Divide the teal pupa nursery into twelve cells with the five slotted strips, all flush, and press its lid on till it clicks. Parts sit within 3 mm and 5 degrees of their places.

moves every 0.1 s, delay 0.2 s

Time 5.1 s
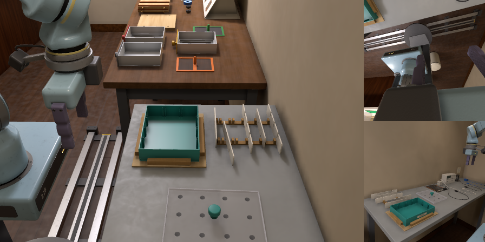C535 R457581372500600499497499400072e390510414

hold
B500505500
B500516500
B500532501
B500545501
B500552501
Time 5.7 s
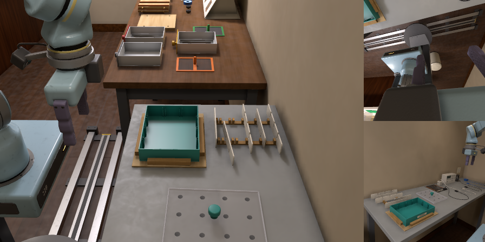C535 R457582376500600499497499400072e390510417

B500554501
B500549501
B501539501
B501525500
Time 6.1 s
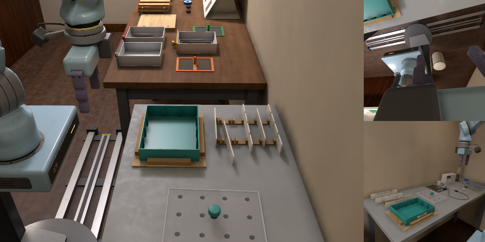C535 R457581399500600499498499400072e390510438

hold
hold
hold
hold
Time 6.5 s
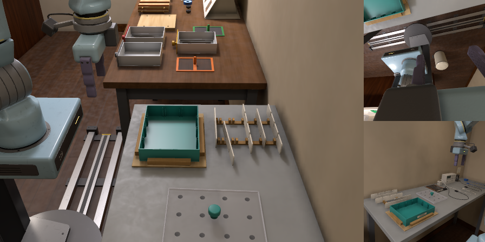C535 R458581408500600499498499400072e391510450

hold
hold
R505503503500502500460
R511507507500506500460
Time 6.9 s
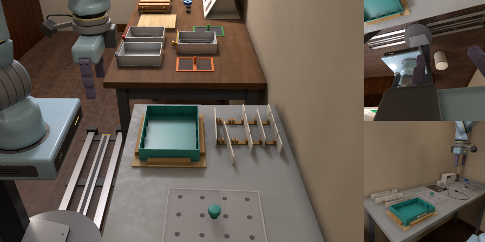C535 R458581407500600499498499400072e391510449

R521514512500510500460
R528519517500514500460
R534523521500517500468
R536524522500518500500
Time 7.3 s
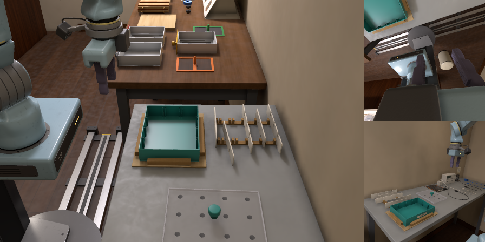C535 R464586411500600499486499401040e394511448

R537524522500519500500
R538524522500519500500
R537524522500519500500
R538524523500519500500
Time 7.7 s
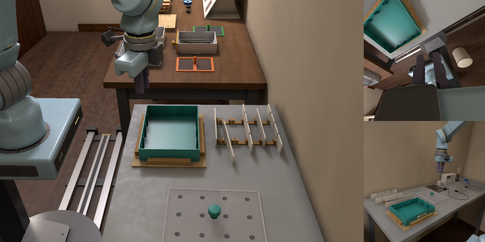C535 R480596420500600499460499408015e407514444

R537524523500519500500
R537525522500519499500
R537525522500519499500
R537524522500519500500
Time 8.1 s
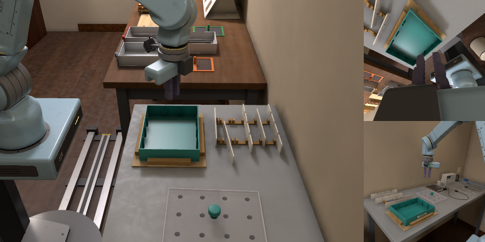C535 R497607430500600499436499423015e423519443

R537524522500519500500
R537524522500519500500
R537525523500518499500
R537525522500518499500
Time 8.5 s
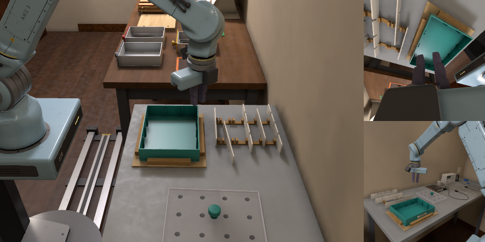C535 R513617439500600499417499444015e439528446

R537524522501519500500
R538525522501519500500
R538525523500519500500
R537524522500519499500
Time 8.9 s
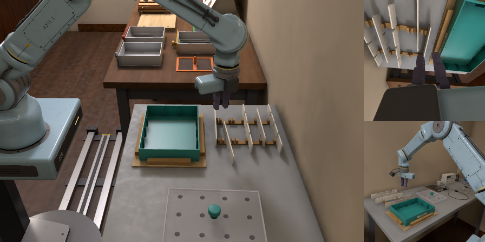C535 R530628449500600500405500469015e454541452

R536524521500518499500
R531523518500515500500
R520521512500510500500
R509517505
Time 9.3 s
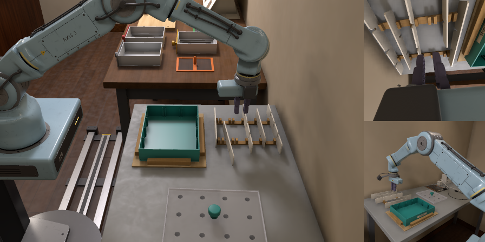C535 R545638458500600500400500496015e467558460

R502508500500501499500
hold
hold
hold
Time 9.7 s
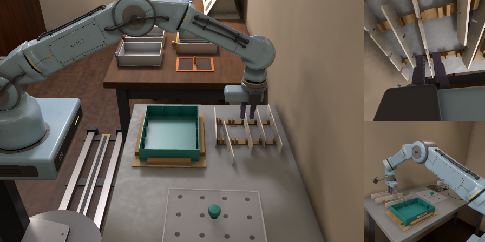C535 R549644460501600500400501503015e472567462

hold
hold
hold
R500500499
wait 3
R501504500
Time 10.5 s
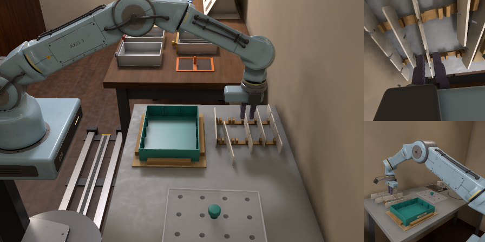C535 R549644460501600500400501503015e472566462

R501509500
R500515500
R499518500
R499517500
R499512500
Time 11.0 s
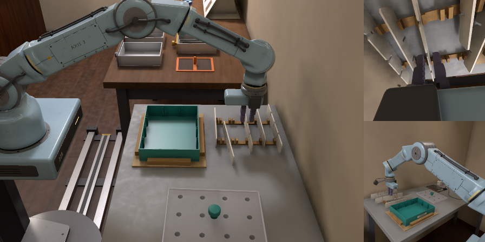C535 R549647460501600500400501502015e473568462

hold
hold
R500500500
R500500500500500500485
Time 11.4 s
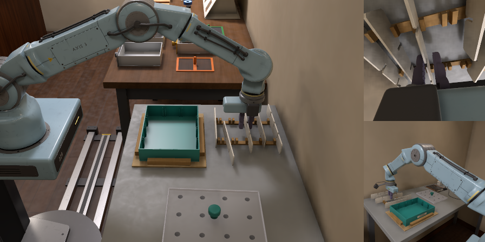C535 R549653460501600500400501503015e474570462

hold
hold
hold
hold
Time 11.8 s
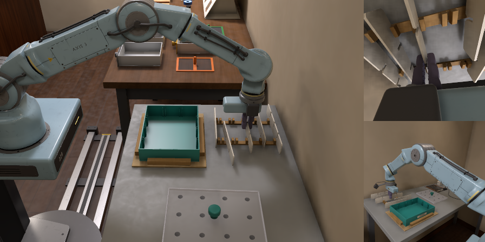C535 R549653460501600500400501503003e474570462

hold
hold
hold
R501494500
R501486500
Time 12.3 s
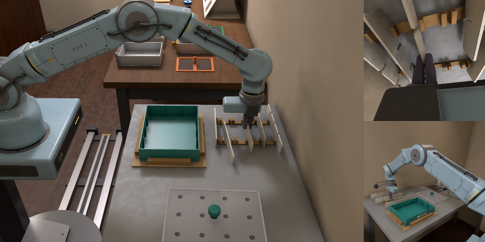C535 R549653460500600500400500503002e474570462

R501473500e494487497
R498464500e491481497
R483465498e483468498
R467475497e475458499
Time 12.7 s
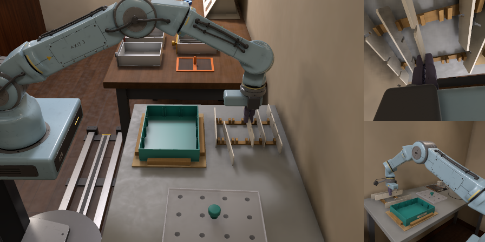C535 R549645460501600500400501503002e473567461

R456486496e470455498
R451495496e470459497
R449500495
R448501494
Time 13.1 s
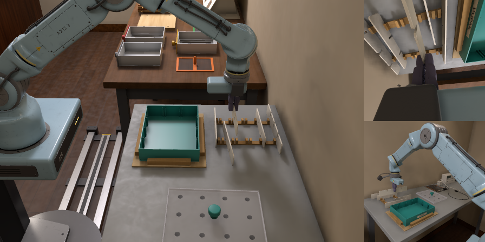C535 R534636458501600500400501503002e462551461

R448501495
R448501495
R448501495
R450501495
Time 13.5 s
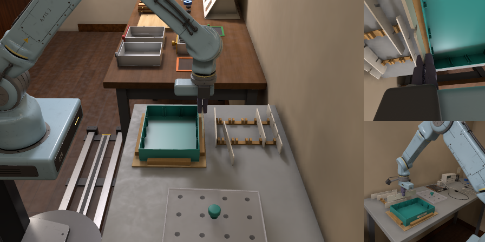C535 R512636457501600500400501503002e449536460

R454502495
R459504495
R474508497
R488510499
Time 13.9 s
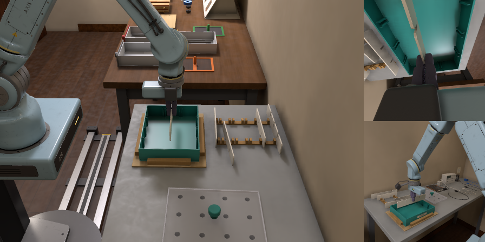C535 R491637455501600500400501503002e437527459

R497507500
hold
R500500500500499500500
hold
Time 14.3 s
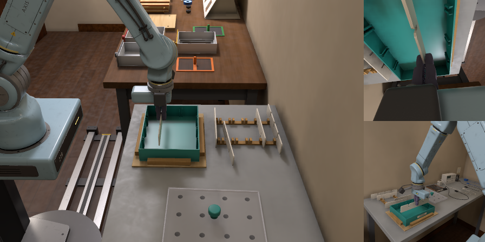C535 R486640454501600500400501503002e435525458

hold
R500502500500501500500
R500505500500501499500
R500508500
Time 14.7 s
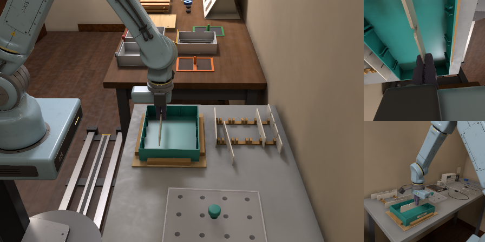C535 R486640454501600500400501502002e435525458

R500510500
R500511500
R499512500
R499512500
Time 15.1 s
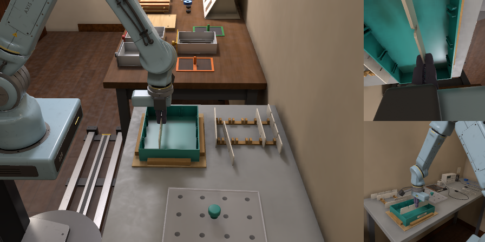C535 R486644454501600500400501503002e437527458

R500513500
R501511500
R500509500
R500507500
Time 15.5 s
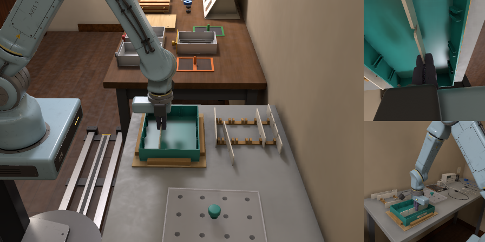C535 R486649454501600500400501503002e441529458

R500505500
R501503500
R500501500
hold
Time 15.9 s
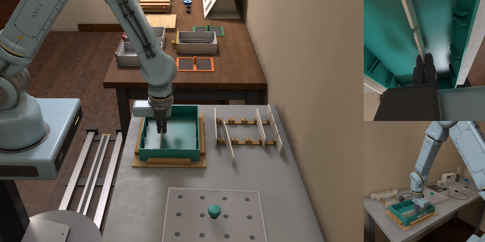C535 R486652454501600500400501503002e443531458

hold
R500501500500500500510
R500501500500500500509
hold
hold
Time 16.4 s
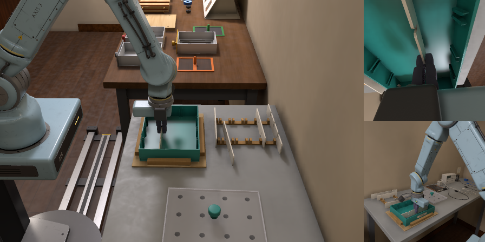C535 R486652454501600500400501503007e444531458

R501497500
R503491500
R506480500
R509469500
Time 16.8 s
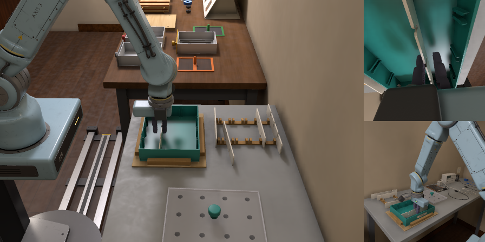C535 R486651454501600500400501503015e443531458

R520470501500500500503
R538483503500500499500e508506499
R551496504500500498500e523516499
R554500504500500498500e528522502
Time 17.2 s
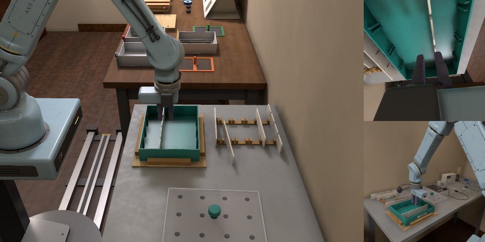C535 R493640455502600500400502503018e438527459

R554500504500500498500e528524503
R554501504500500498500e528526503
R555501504500500497500e529528503
R554501504500500497500e528531502
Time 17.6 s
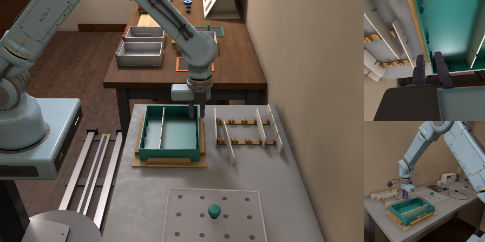C535 R516639456504600500400504503018e449536459

R553501504499500497500e528534502
R553501504
R551501504500500498500
R545501503500500497500
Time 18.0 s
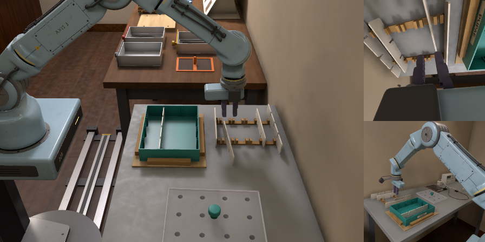C535 R539639457507600499400508503018e461549460

R539500502
R532501503500499498500
R523503502
R518503500
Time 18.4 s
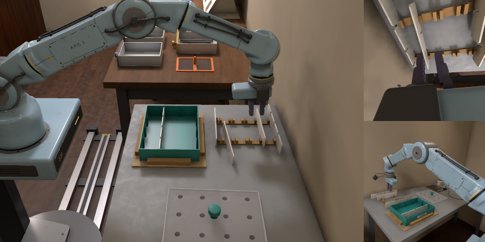C535 R558639458510600499401510503018e473567461

R517503500500500499500
R517504500
R514504501500500499500
R510510501
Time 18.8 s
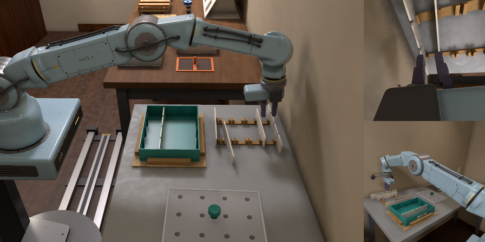C535 R566641459511599499401511502018e478582460

R506511500500500499500e506535497
R503507500e502519498
hold
hold
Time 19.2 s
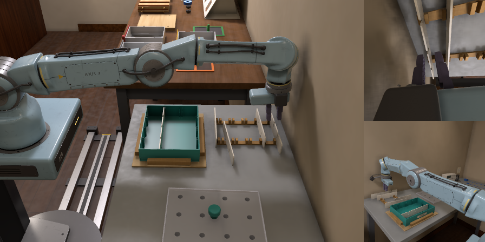C535 R569644459512599499401512502018e482600459

hold
R500504500
R500508500
R500515500
R500517501
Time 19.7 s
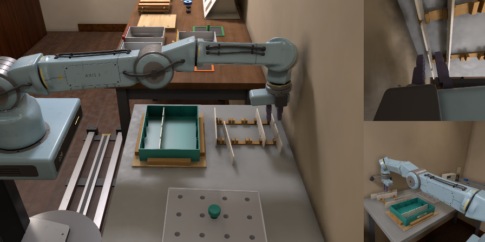C535 R569645459512599499401512502018e482601459

R498515501
R497510500
R497504499
hold
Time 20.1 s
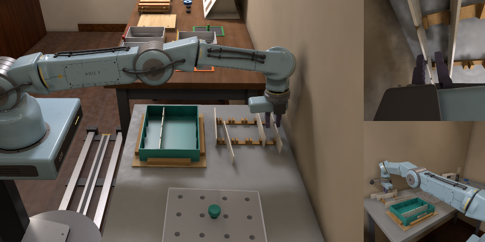C535 R569651459512599499401512502018e482598460

hold
R500500500500500501482
hold
hold
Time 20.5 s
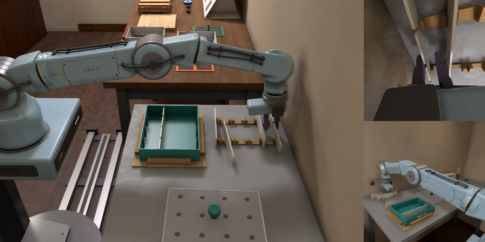C535 R569652459512599499401512502018e481595460

hold
hold
R501500500500500499500
hold
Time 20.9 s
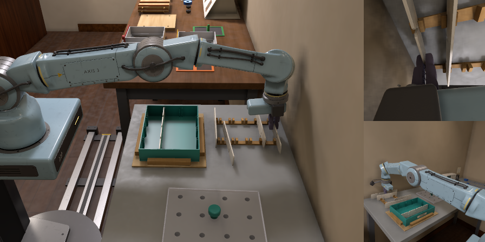C535 R568652459511599499401511502003e482596460

hold
R500493500
R499485500
R497471501
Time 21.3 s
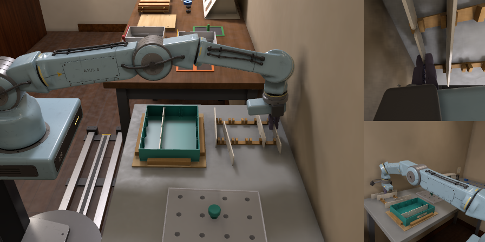C535 R568653459511599499401511502002e481595460

R494465501
R488469500500500501500
R481483498
R478490498500500501500
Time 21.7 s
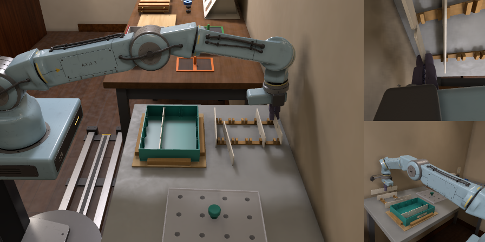C535 R567642459512599499401512502002e480587460

R476490498500500501500
R471494498500500502500
R463499497500500502500e478459496
R456500496500500502500
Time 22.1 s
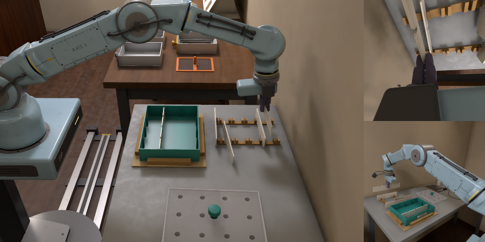C535 R558636458511599499401511502002e473568461

R451500495500500503500
R447501495500500504500
R444501494500500504500
R445502494500500503500
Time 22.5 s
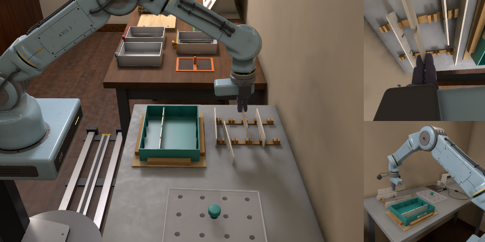C535 R540636457508600499400508502002e462551460

R446501494500500503500
R447501494500500503500
R450502495500500503500
R460505496500500503500
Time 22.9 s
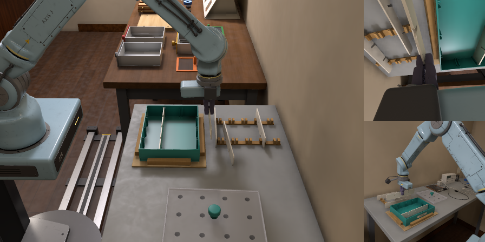C535 R517636455504600499400504502002e450536459

R477509497
R490511498
R497507500
hold
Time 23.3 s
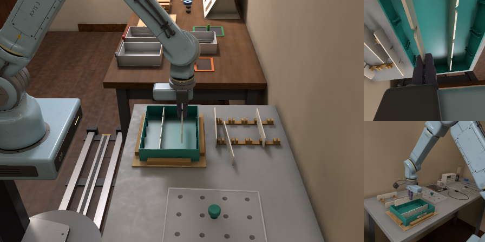C535 R500638454501600500400501502002e442530458

hold
R500500500
R500501500
R499504501500501500500
R499507501
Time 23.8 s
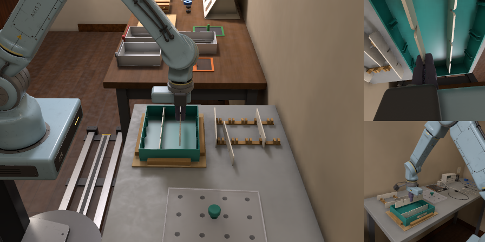C535 R499640454501600500400501502002e443531458

R500508500
R500509500
R500511500
R500513500
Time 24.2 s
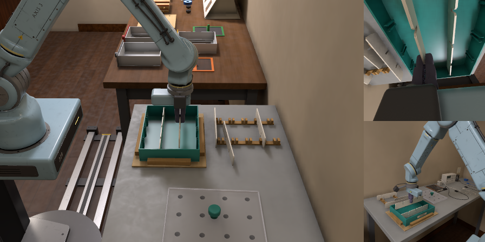C535 R499643454501600500400501503002e444532459

R500513500
R500512500
R500510500
R500508500
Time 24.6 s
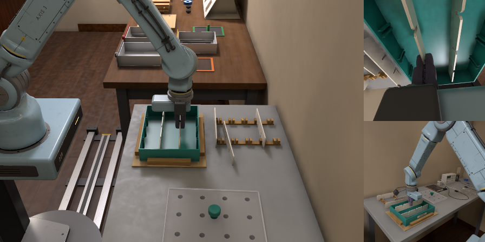C535 R499648454501600500400501503002e447534459

R500507500
R500505500e503502497
Re501501497
hold
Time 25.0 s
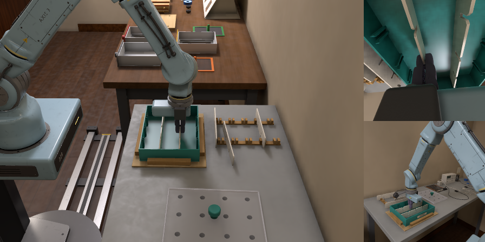C535 R499652454501600500400501503002e449536459

R500501500
hold
R500501500500500500510
R500501500500500500509
hold
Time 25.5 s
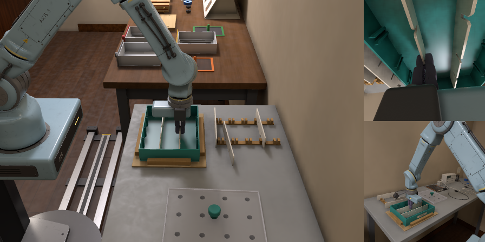C535 R499652454501600500400501503002e450536458

hold
R501498500
R502494500
R503486500
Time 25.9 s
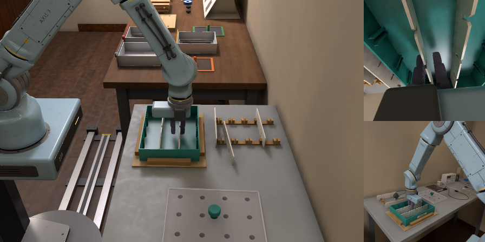C535 R499652454501600500400501503015e450536458

R503475501
R509470503
R524477506501500500500
R539487509502501500500
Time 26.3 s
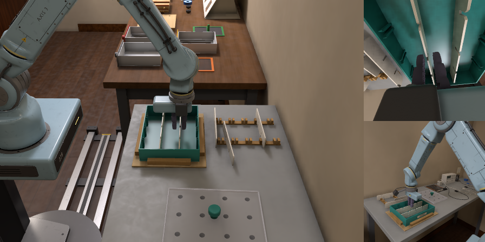C535 R500646454501600500400501503015e447534458

R545496511502501500500
R543501511502501500500
R537508510502501500500
R528512508502500500500
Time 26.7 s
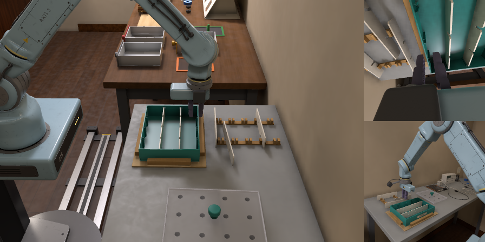C535 R514639457501600502400501504015e451537459

R515513504
R505510501
R500505500
hold
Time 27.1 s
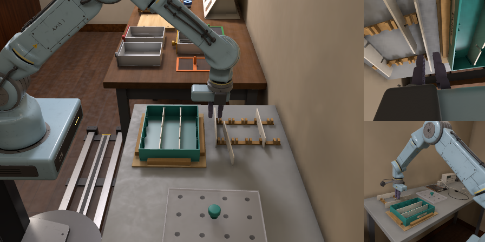C535 R526643460500600504400500504015e459547460

hold
R500500500
R500501500
R500505501
R500510501500501499500
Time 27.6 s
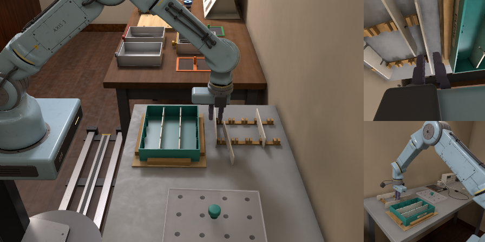C535 R526645460501600504400501504015e460547460

R499515501
R498516501500500500500
R498513501
R498509501
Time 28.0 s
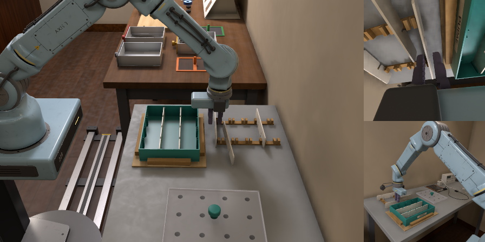C535 R526650461501600504400501505015e461549460

hold
Re501500496
R500500500500500500485
hold
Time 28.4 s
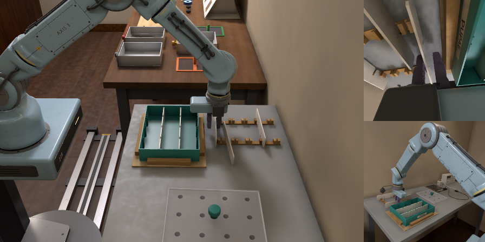C535 R526653461501600504400501504015e462550461

hold
hold
hold
hold
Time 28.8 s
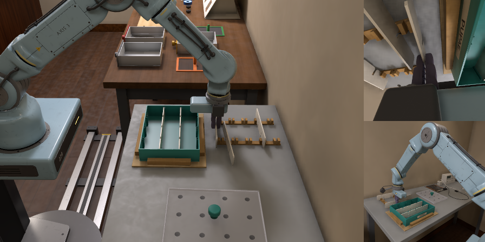C535 R526653461501600504400501504003e462550460

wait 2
R500493500
R500484499
R500471499
R499463499500498500500
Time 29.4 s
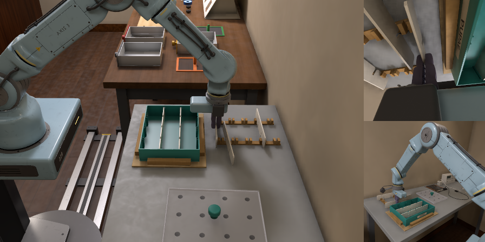C535 R526652461501600504400501505002e462550460

R492465500500489500500
R484473501500479500500
R479485503499473499500
R478496505499470499500
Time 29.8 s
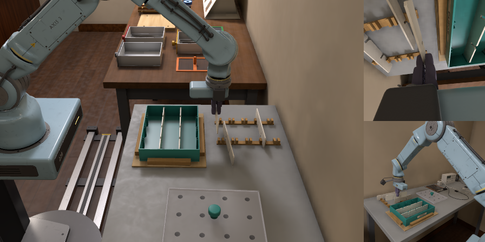C535 R524638461501600504400501498002e456542459

R478502506499469500500
R478502504499469500500
R477501505499469499500
R477501505499469499500
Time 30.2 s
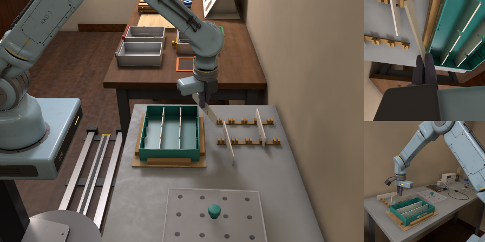C535 R515635462500600503410502456002e449536456

R478501505499469500500
R478501504499470500500
R478502504499470500500
R477502505499469499500
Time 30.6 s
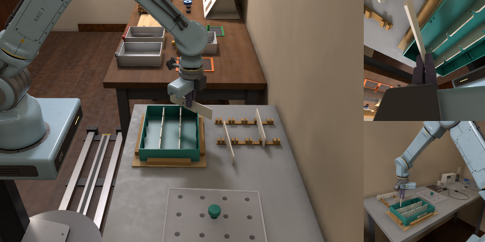C535 R505636465500600501440501420002e444532454

R479502505500471499500
R481503504500475500500
R488508502499483500500
R494512501500492500500
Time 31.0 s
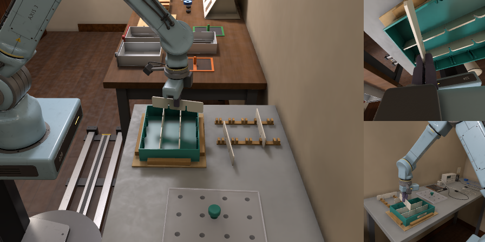C535 R496636467501600500481500402002e440528452

R498509500500497500500
hold
hold
hold
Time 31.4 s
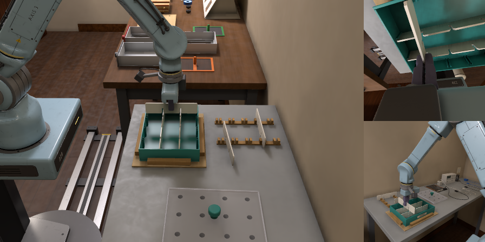C535 R492640468501600500498500400002e440529451

R500503501e503503497
R500506501500501501500
R500508501
R500509500
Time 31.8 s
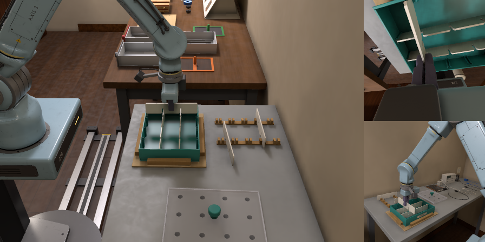C535 R492641468501600499498499400002e441529451

R500511500
R501512500
R500513501
R500512500
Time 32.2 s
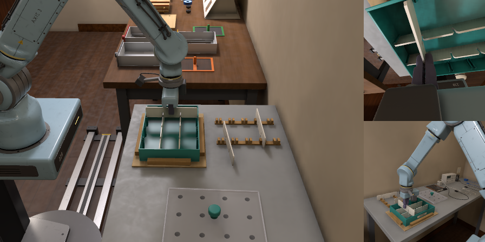C535 R492645468500600500497500400002e443531451

R500511500
R500509500
R499507500
R500506500
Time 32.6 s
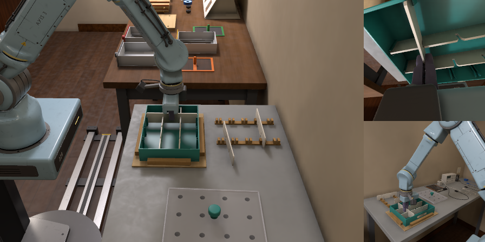C535 R493650468500600500497500400002e447534452

hold
hold
R500500500
hold
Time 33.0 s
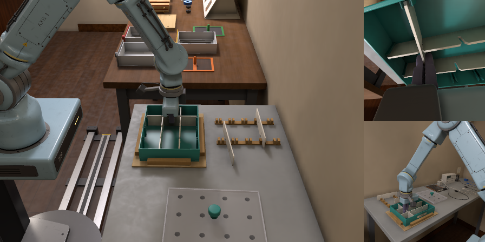C535 R492652468500600500497500400002e448535452

hold
hold
R500500500500500500510
R500500500500500500509
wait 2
R500498501
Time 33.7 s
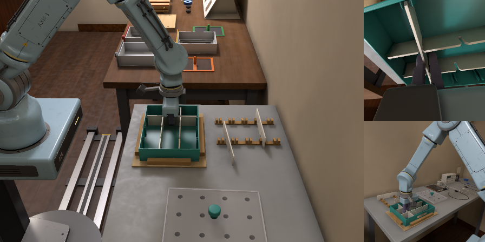C535 R492652468500600500497500400015e448535452

R500493502
R502484502500501500500
R505472499500505500500
R511469494501512500500
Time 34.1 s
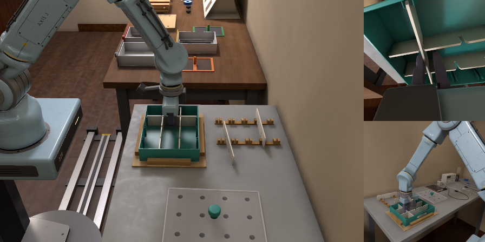C535 R492650468500600500497500400015e447534452

R521480487501521500500
R529494482501528501500
R532500480501531501500
R531500480501532501500
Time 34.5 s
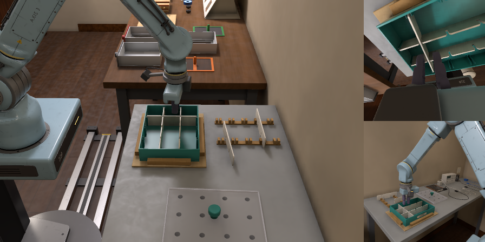C535 R497640465501600500479500402015e443530451

R531500480501531501500
R531501480501531501500
R531501480501531501500
R531501480501531501500
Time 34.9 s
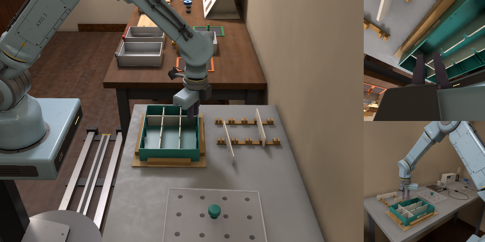C535 R511639457499600502437501422015e449536450

R532501480501531501500
R531502480501531501500
R528504483500528501500
R523508486500523500500e515519496
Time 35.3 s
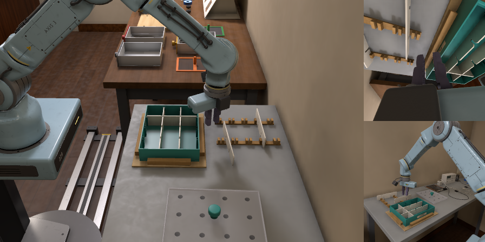C535 R524640448499600504409501459015e457544449

R513513492500513500500
R505513496500505500500
R501507500
hold
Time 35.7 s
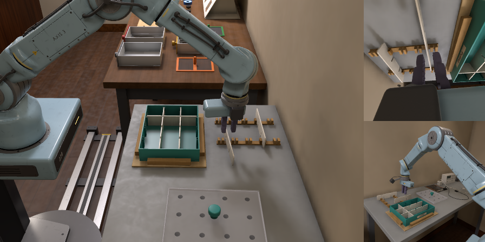C535 R534643441500600505400500492015e463552448

hold
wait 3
R500500501
hold
R500500501
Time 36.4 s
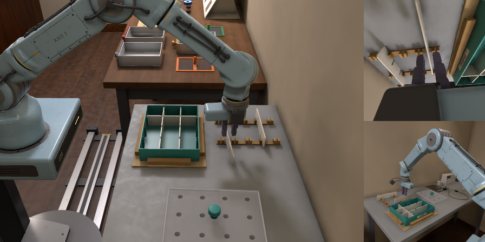C535 R534645441500600505400501492015e464553448

hold
hold
R499504500
R499508501
R499514501
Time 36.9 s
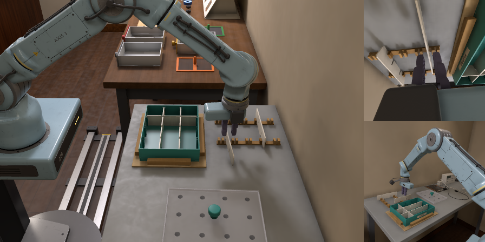C535 R534645442500600505400501492015e464553448

R498516501
R498515501
R498510501
R499505500
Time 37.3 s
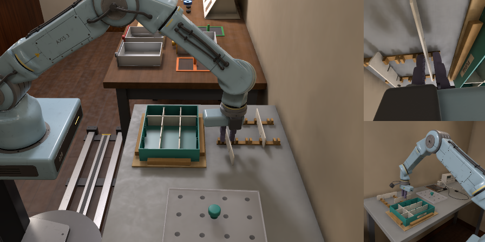C535 R533651442500600505400500492015e465555448

hold
hold
R500500500500500500485
hold
hold
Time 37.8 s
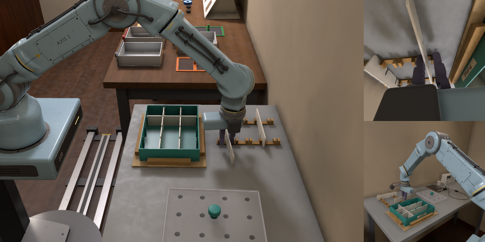C535 R533653442500600505400501492015e466556448

hold
hold
hold
hold
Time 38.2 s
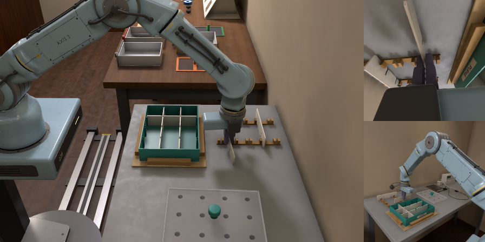C535 R533653442500600505400501492003e466556448

hold
R500494500
R500486499
R500474498
R499465499500499500500
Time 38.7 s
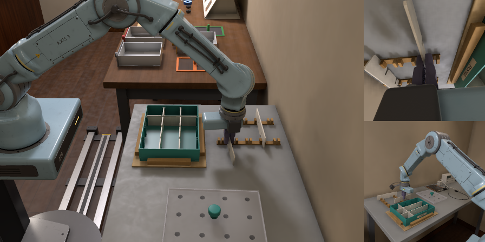C535 R533652442500600505400500492002e466556448

R492464501500492500500
R483470504500483499500
R476483506500476499500
R472495508499472499500
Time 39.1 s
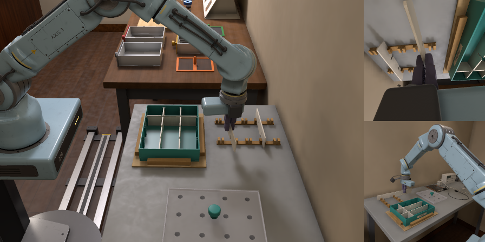C535 R531639442500600505401501487002e461549449

R472502509499470500500
R471502509499470499500
R471501509499471499500
R471501509499471499500
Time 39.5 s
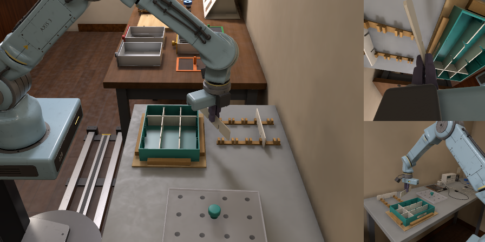C535 R520635445500600504413502450002e453539447

R472502509499471499500
R471502508499471499500
R471501509499470499500
R472501509499471499500
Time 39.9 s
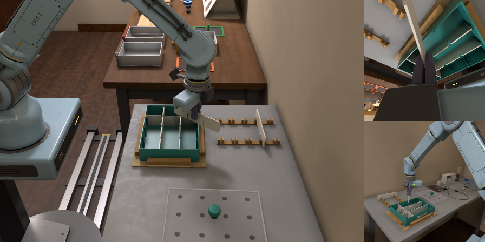C535 R508636449500600502443502418002e445533446

R474503508499473500500e487491495
R477505507499477500500e490494495
R485508505499485500500
R493510503500493500500
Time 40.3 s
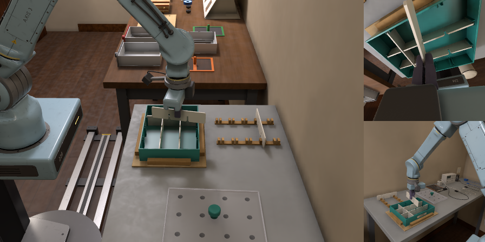C535 R496637453501600500483500401002e439528445

R499508501500497500500
hold
hold
hold
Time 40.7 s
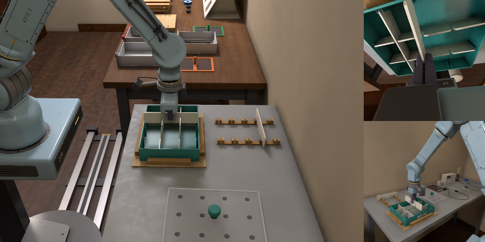C535 R492640455501600500498500400002e439528444

R499503500500501500500
R499506499
R500508499
R500509500
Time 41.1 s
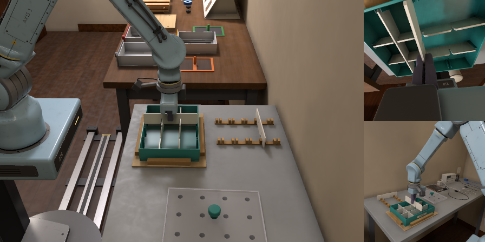C535 R492641455501600500498500400002e439529444

R500511500
R500512500
R500513501
R500512500
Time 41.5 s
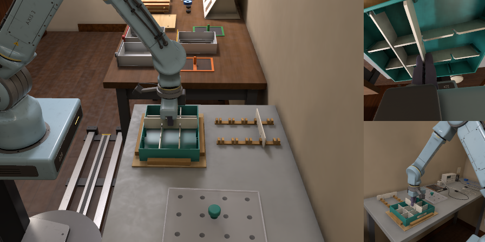C535 R492645455501600499497499400002e442530444

R500511500
R500509500
R500507501
R500506501
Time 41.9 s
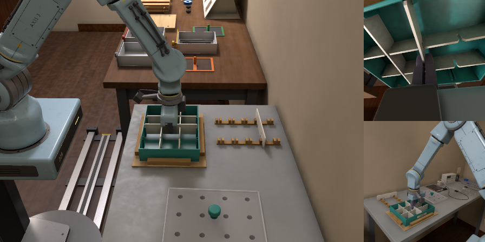C535 R492650455501600500497500400002e445533445

hold
R500502500
hold
hold
R500500500
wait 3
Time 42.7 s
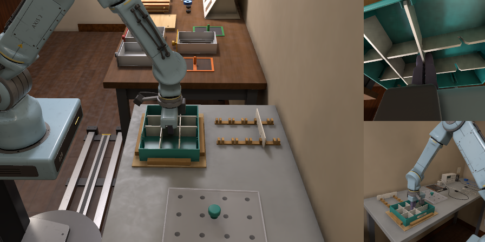C535 R492652455501600499497499400002e446534445

R500500500500500500510
R500500500500500500509
hold
hold
R500498501
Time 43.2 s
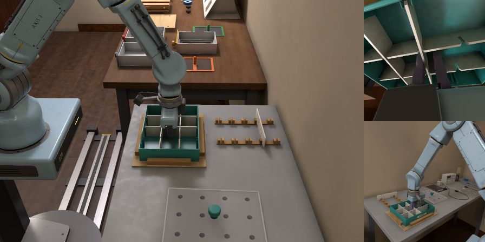C535 R492652455501600499497499400015e446534445

R500494502
R501485503500501500500
R504473503500503500500
R513469503500508500500
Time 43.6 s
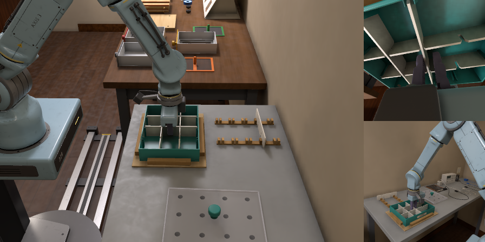C535 R492650455501600499497500400015e446533445

R528479503500518500500
R540492503500526500500
R545499503500530500500
R545500503500530500500
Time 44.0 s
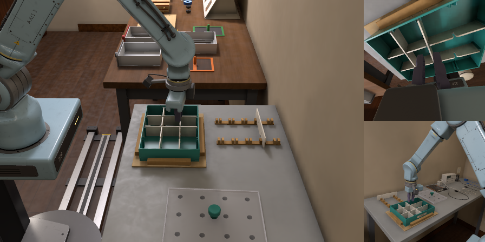C535 R500640456501600499478500403015e442530447

R545501503500530500500
R545501503500530500500
R545501503500529500500
R545500503500529499500
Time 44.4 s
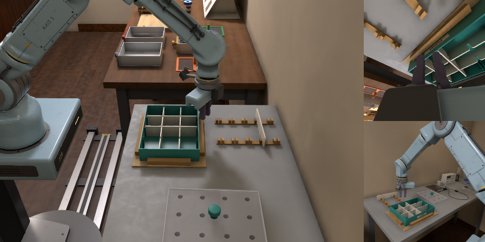C535 R520639457501600499438500422015e453539452

R545501503500530499500
R543500503500529499500
R542501502500527500500
R539501502500525500500
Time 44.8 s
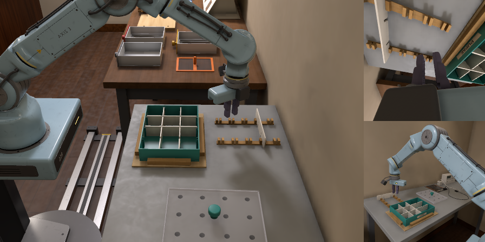C535 R539639458501600499410500457015e464552458

R535503502500522499500
R530505501500519499500
R523508501501515499500
R513512501501508499500
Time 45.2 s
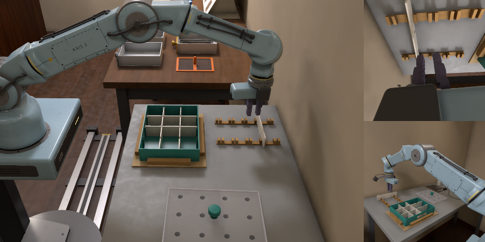C535 R555640459501600499400500491015e474570461

R505510500500503499500
hold
hold
hold
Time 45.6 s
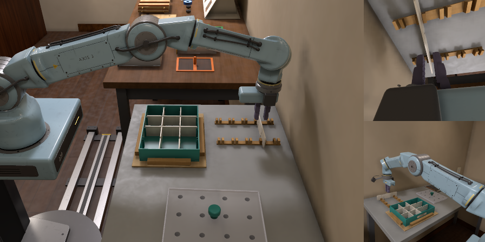C535 R560644459501600499400501503015e478582461

hold
R500504500
R500508499500499500500
R499514499
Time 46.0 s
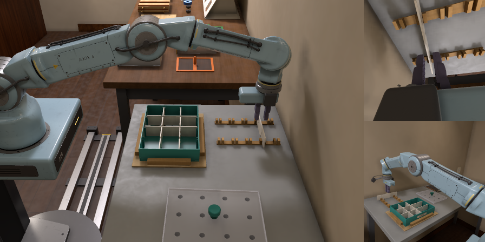C535 R560644459501600499400501502015e478582461

R498517500
R498515501
R499510500
R499505500
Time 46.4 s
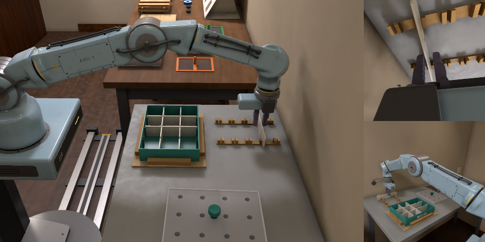C535 R559650459501600499400501502015e479584461

hold
hold
R500500500500500501485
hold
hold
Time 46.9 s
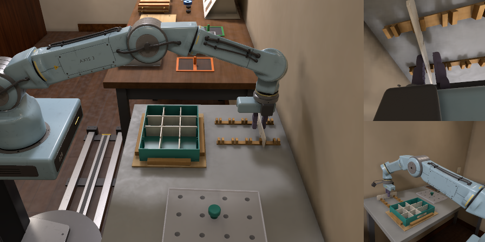C535 R559652459501600499400501502015e479584461

hold
hold
hold
hold
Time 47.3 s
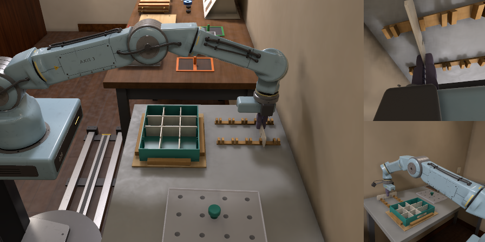C535 R559652459500600499400500502002e479585461

hold
R501494500
R501485500
R500472500
R498463499500498499500
R488467497500492499500
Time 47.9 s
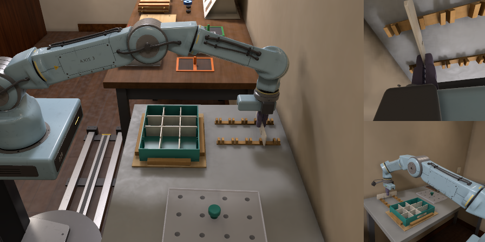C535 R559650459500600499400500502002e479584461

R477478494500485500500e482454494
R469487492500480501500e478452490
R464494490500476501500
R460499489500473500500
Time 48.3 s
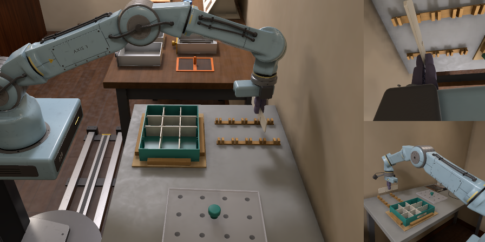C535 R554637458501600499401501490002e474569460

R457500488500471500500
R455501487499470500500
R454501487499470501500
R454501488500470501500
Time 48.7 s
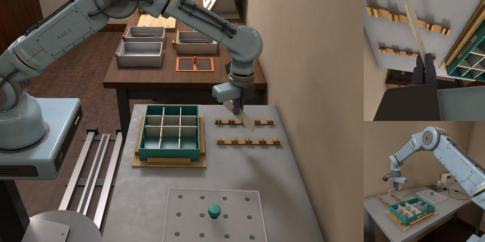C535 R537636454501600500412501452002e463551455

R454501487500469501500
R454500487500469500500
R455500487500470500500
R456501487500471501500
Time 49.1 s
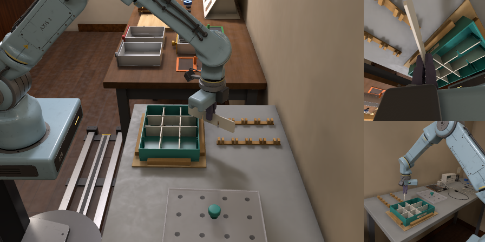C535 R517636448501600499442500418002e451538448

R458502488500472501500
R463504489500475500500
R477508493500484500500
R490511497500493500500
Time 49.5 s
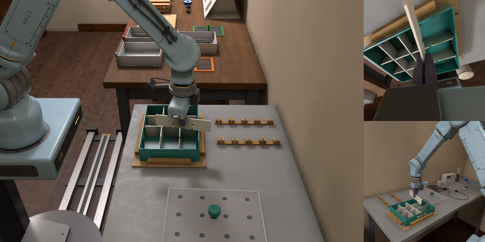C535 R498637443501600499483500401002e439529441

hold
R499502499
R500500500
hold
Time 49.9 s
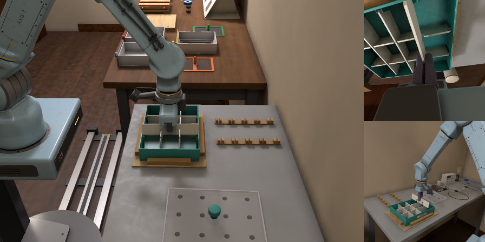C535 R492640441501600500498500400002e437528439

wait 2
R500502500
R500505500500501501500
R500508500
R500510500
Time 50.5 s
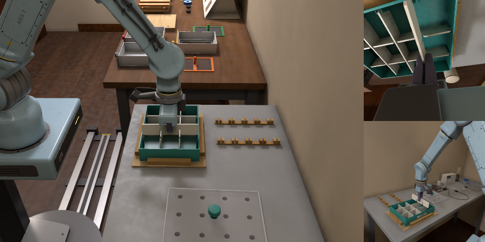C535 R492641441501600499498499400002e438528439

R499511500
R500512500
R500513501
R500513501
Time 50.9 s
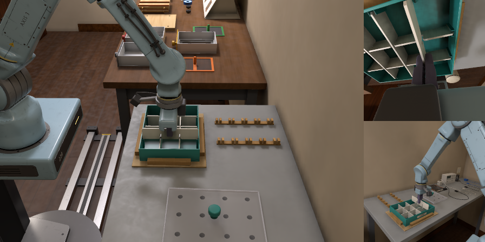C535 R491645441500600499497499400002e440530439

R500511500
R500509500
R500507500
R500506500
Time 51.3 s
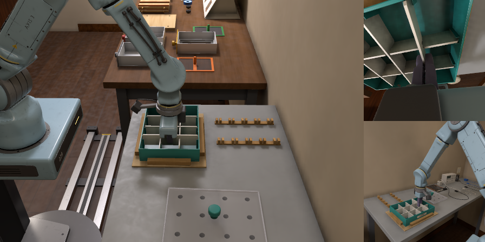C535 R492650441500600499497499400002e444533439

hold
hold
R500500500
hold
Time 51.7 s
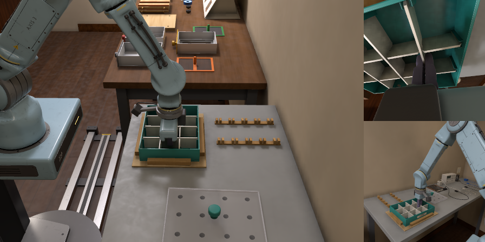C535 R492652441500600499497499400002e445534439

hold
hold
R500500500500500500510
R500500500500500500509
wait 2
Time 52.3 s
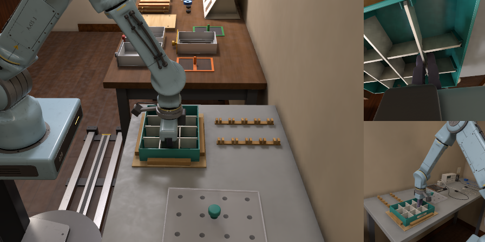C535 R491652441500600499497499400011e445534439

hold
R501496501
R501490502
R501479500500499500500
R502469495500497500500
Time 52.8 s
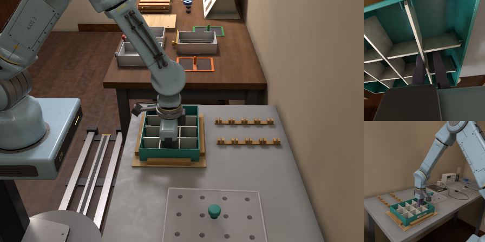C535 R492651441500600499497499400015e445534439

R508473481500492500500
R514487465500486500527
R518497456500483500500
R518499454500483500500
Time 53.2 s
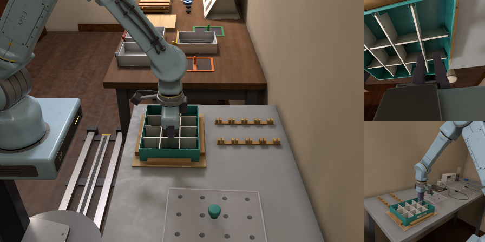C535 R493640438501600499503499400015e439529437

R518500455500483500500
R518501454500483500500
R517500455500483500500
R518500454500482500500
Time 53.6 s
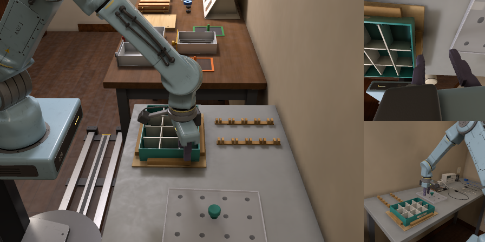C535 R501640419500600499528499404042e440535425

R518501454500482499500
R518501455500483499500
R516505459500484500500
R514512465500486500500
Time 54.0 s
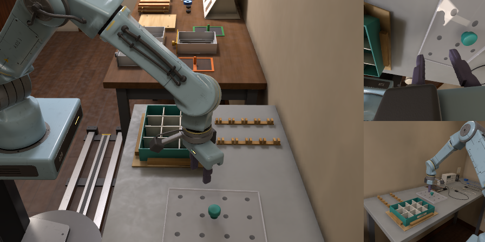C535 R508640399500600499552499415042e442542413

R509515477500491499500
R504514490
R501509499
hold
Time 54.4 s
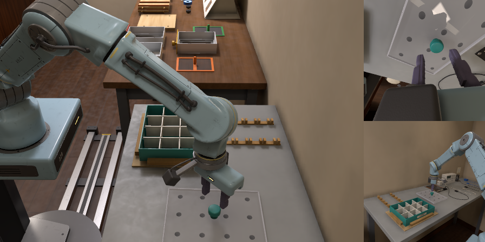C535 R513644384500600499568499427042e445552404

hold
R500500500
hold
R500503499
R499507499500500501500
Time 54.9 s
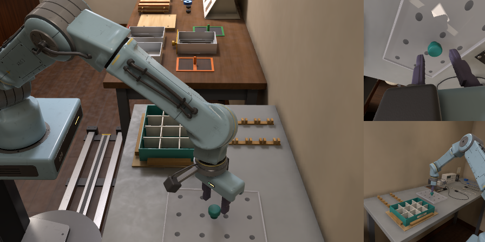C535 R513646384501600499568499427042e446553403

R500514498
R502518497
R503517497
R502512498
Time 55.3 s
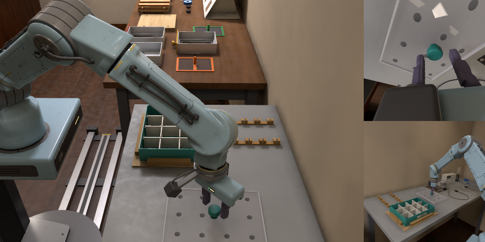C535 R513650383500600499568499427042e447555403

R501507499
hold
hold
R500499501499500500460
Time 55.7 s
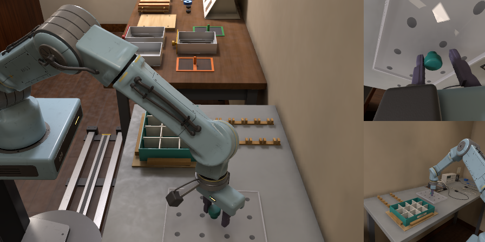C535 R514655382500600499568500427042e449559401

R500499501499500500460
R500500500500500500461
hold
hold
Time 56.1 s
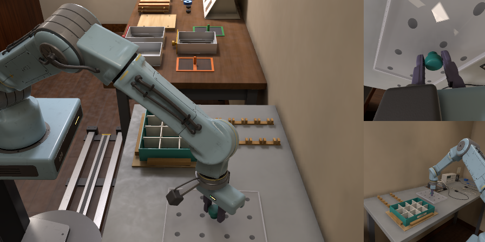C535 R514655382500600498568499427027e449559402

hold
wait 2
R500494500
R500485500
R501472500
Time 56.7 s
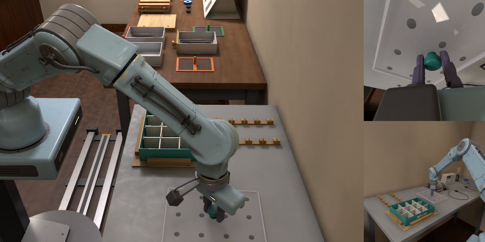C535 R514655382500600498568499427027e449559402

R500464502500501500500
R496465514500508500500
R492473528500516500500e489474517
R489485541500523500500
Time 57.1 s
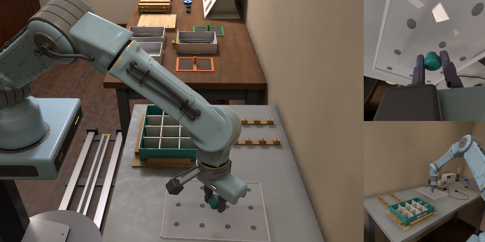C535 R514644382500600499568499426027e447553404

R486495549500528500500
R485500552500530501500
R485501552500531500500
R485501552500531500500
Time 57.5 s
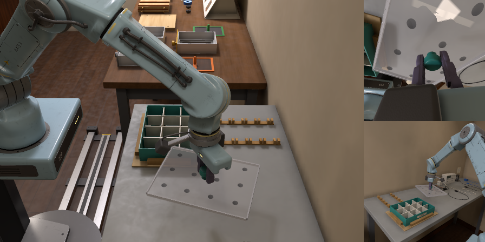C535 R510637398500600499541499409027e443542414

R485500552500531500500
R485500552500531500500
R485500552500531500500
R485500552500531501500
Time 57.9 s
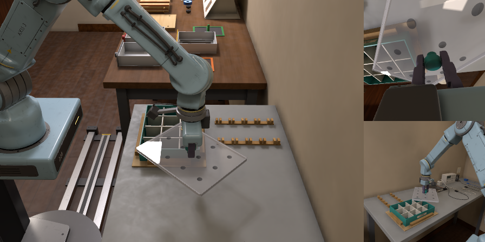C535 R504638421500600499496499400027e442534429

R485500550500530501500
R486501548500529500500
R487502542500526500500
R492506528500517500500
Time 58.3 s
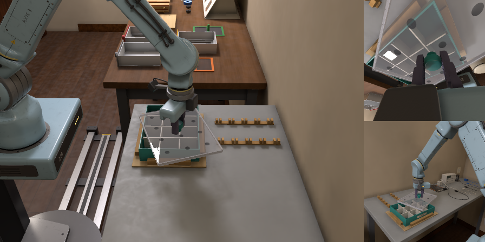C535 R498638444500600499452499413027e440529445

R496509514500508500500
R499508504
hold
R500500500500500500500
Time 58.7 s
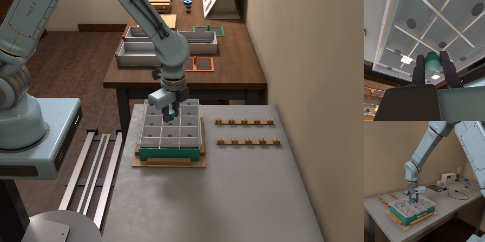C535 R494640457501600499430500429027e440528455

R500499500
hold
R500501499
R501503499
R501505499
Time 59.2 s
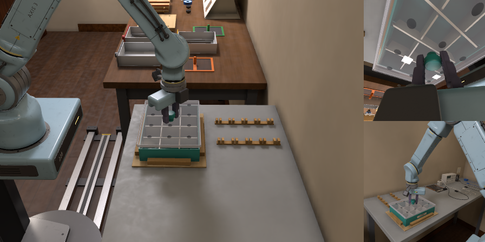C535 R494641457501600499430500429027e441529455

R500505500
R500506500
R500506500
R500508500
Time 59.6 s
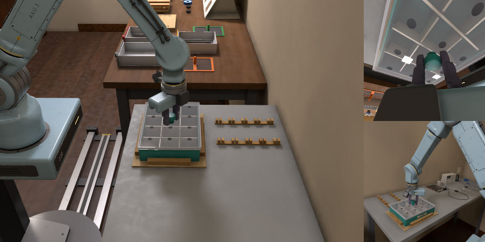C535 R495643457501600499430500429027e442530454

R500509500
R500513500
R500517500
R500517500501500500500
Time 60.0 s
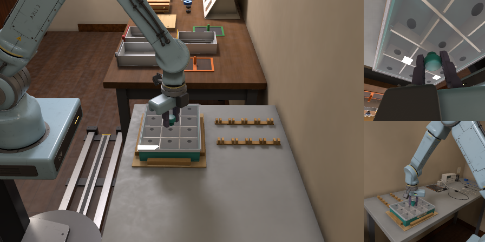C535 R495644457501600499430500429027e443530455

R500514500
R500508501
R500502501
R500501501
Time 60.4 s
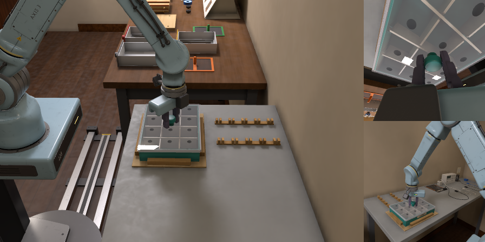C535 R495645456501600499430500429027e444531455

hold
hold
R500500500500500500500
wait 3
R500500500500500500517
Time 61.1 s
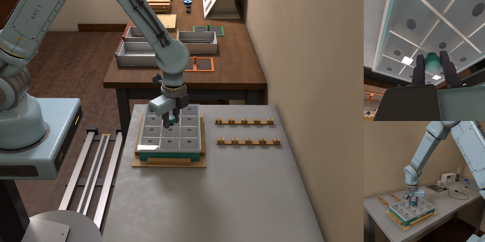C535 R495645456501600499430500429027e443531455

hold
hold
hold
R500498501
R502492502
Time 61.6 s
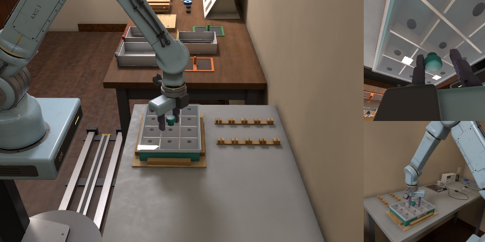C535 R495645456501600499430500429044e443531455

R503482503
R502467502
R501456501
R500452500
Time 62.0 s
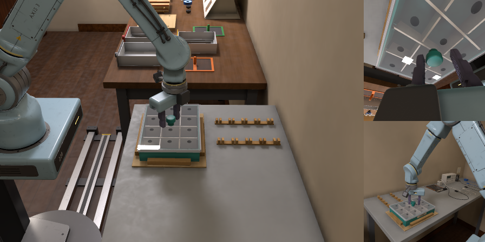C535 R495641457501600499430500429044e441529455

R500457500
R500470500
R501484501
R500494500
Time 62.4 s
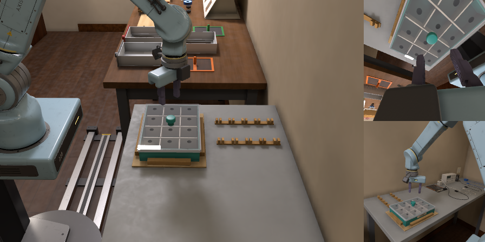C535 R495622457501600499429500429044e430522455

R500498500
hold
hold
hold
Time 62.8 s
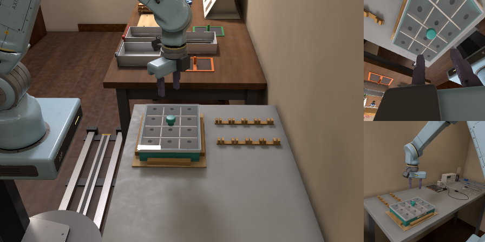C535 R495617457501600499429500429044e428521455

hold
hold
hold
hold
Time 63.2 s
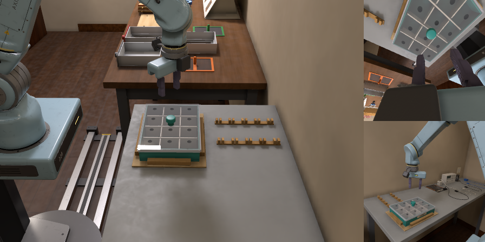C535 R495617457501600499429500429044e428521455

hold
hold
hold
hold
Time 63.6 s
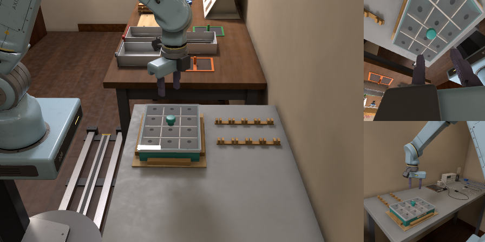C535 R495617457501600499429500429044e428521455

done
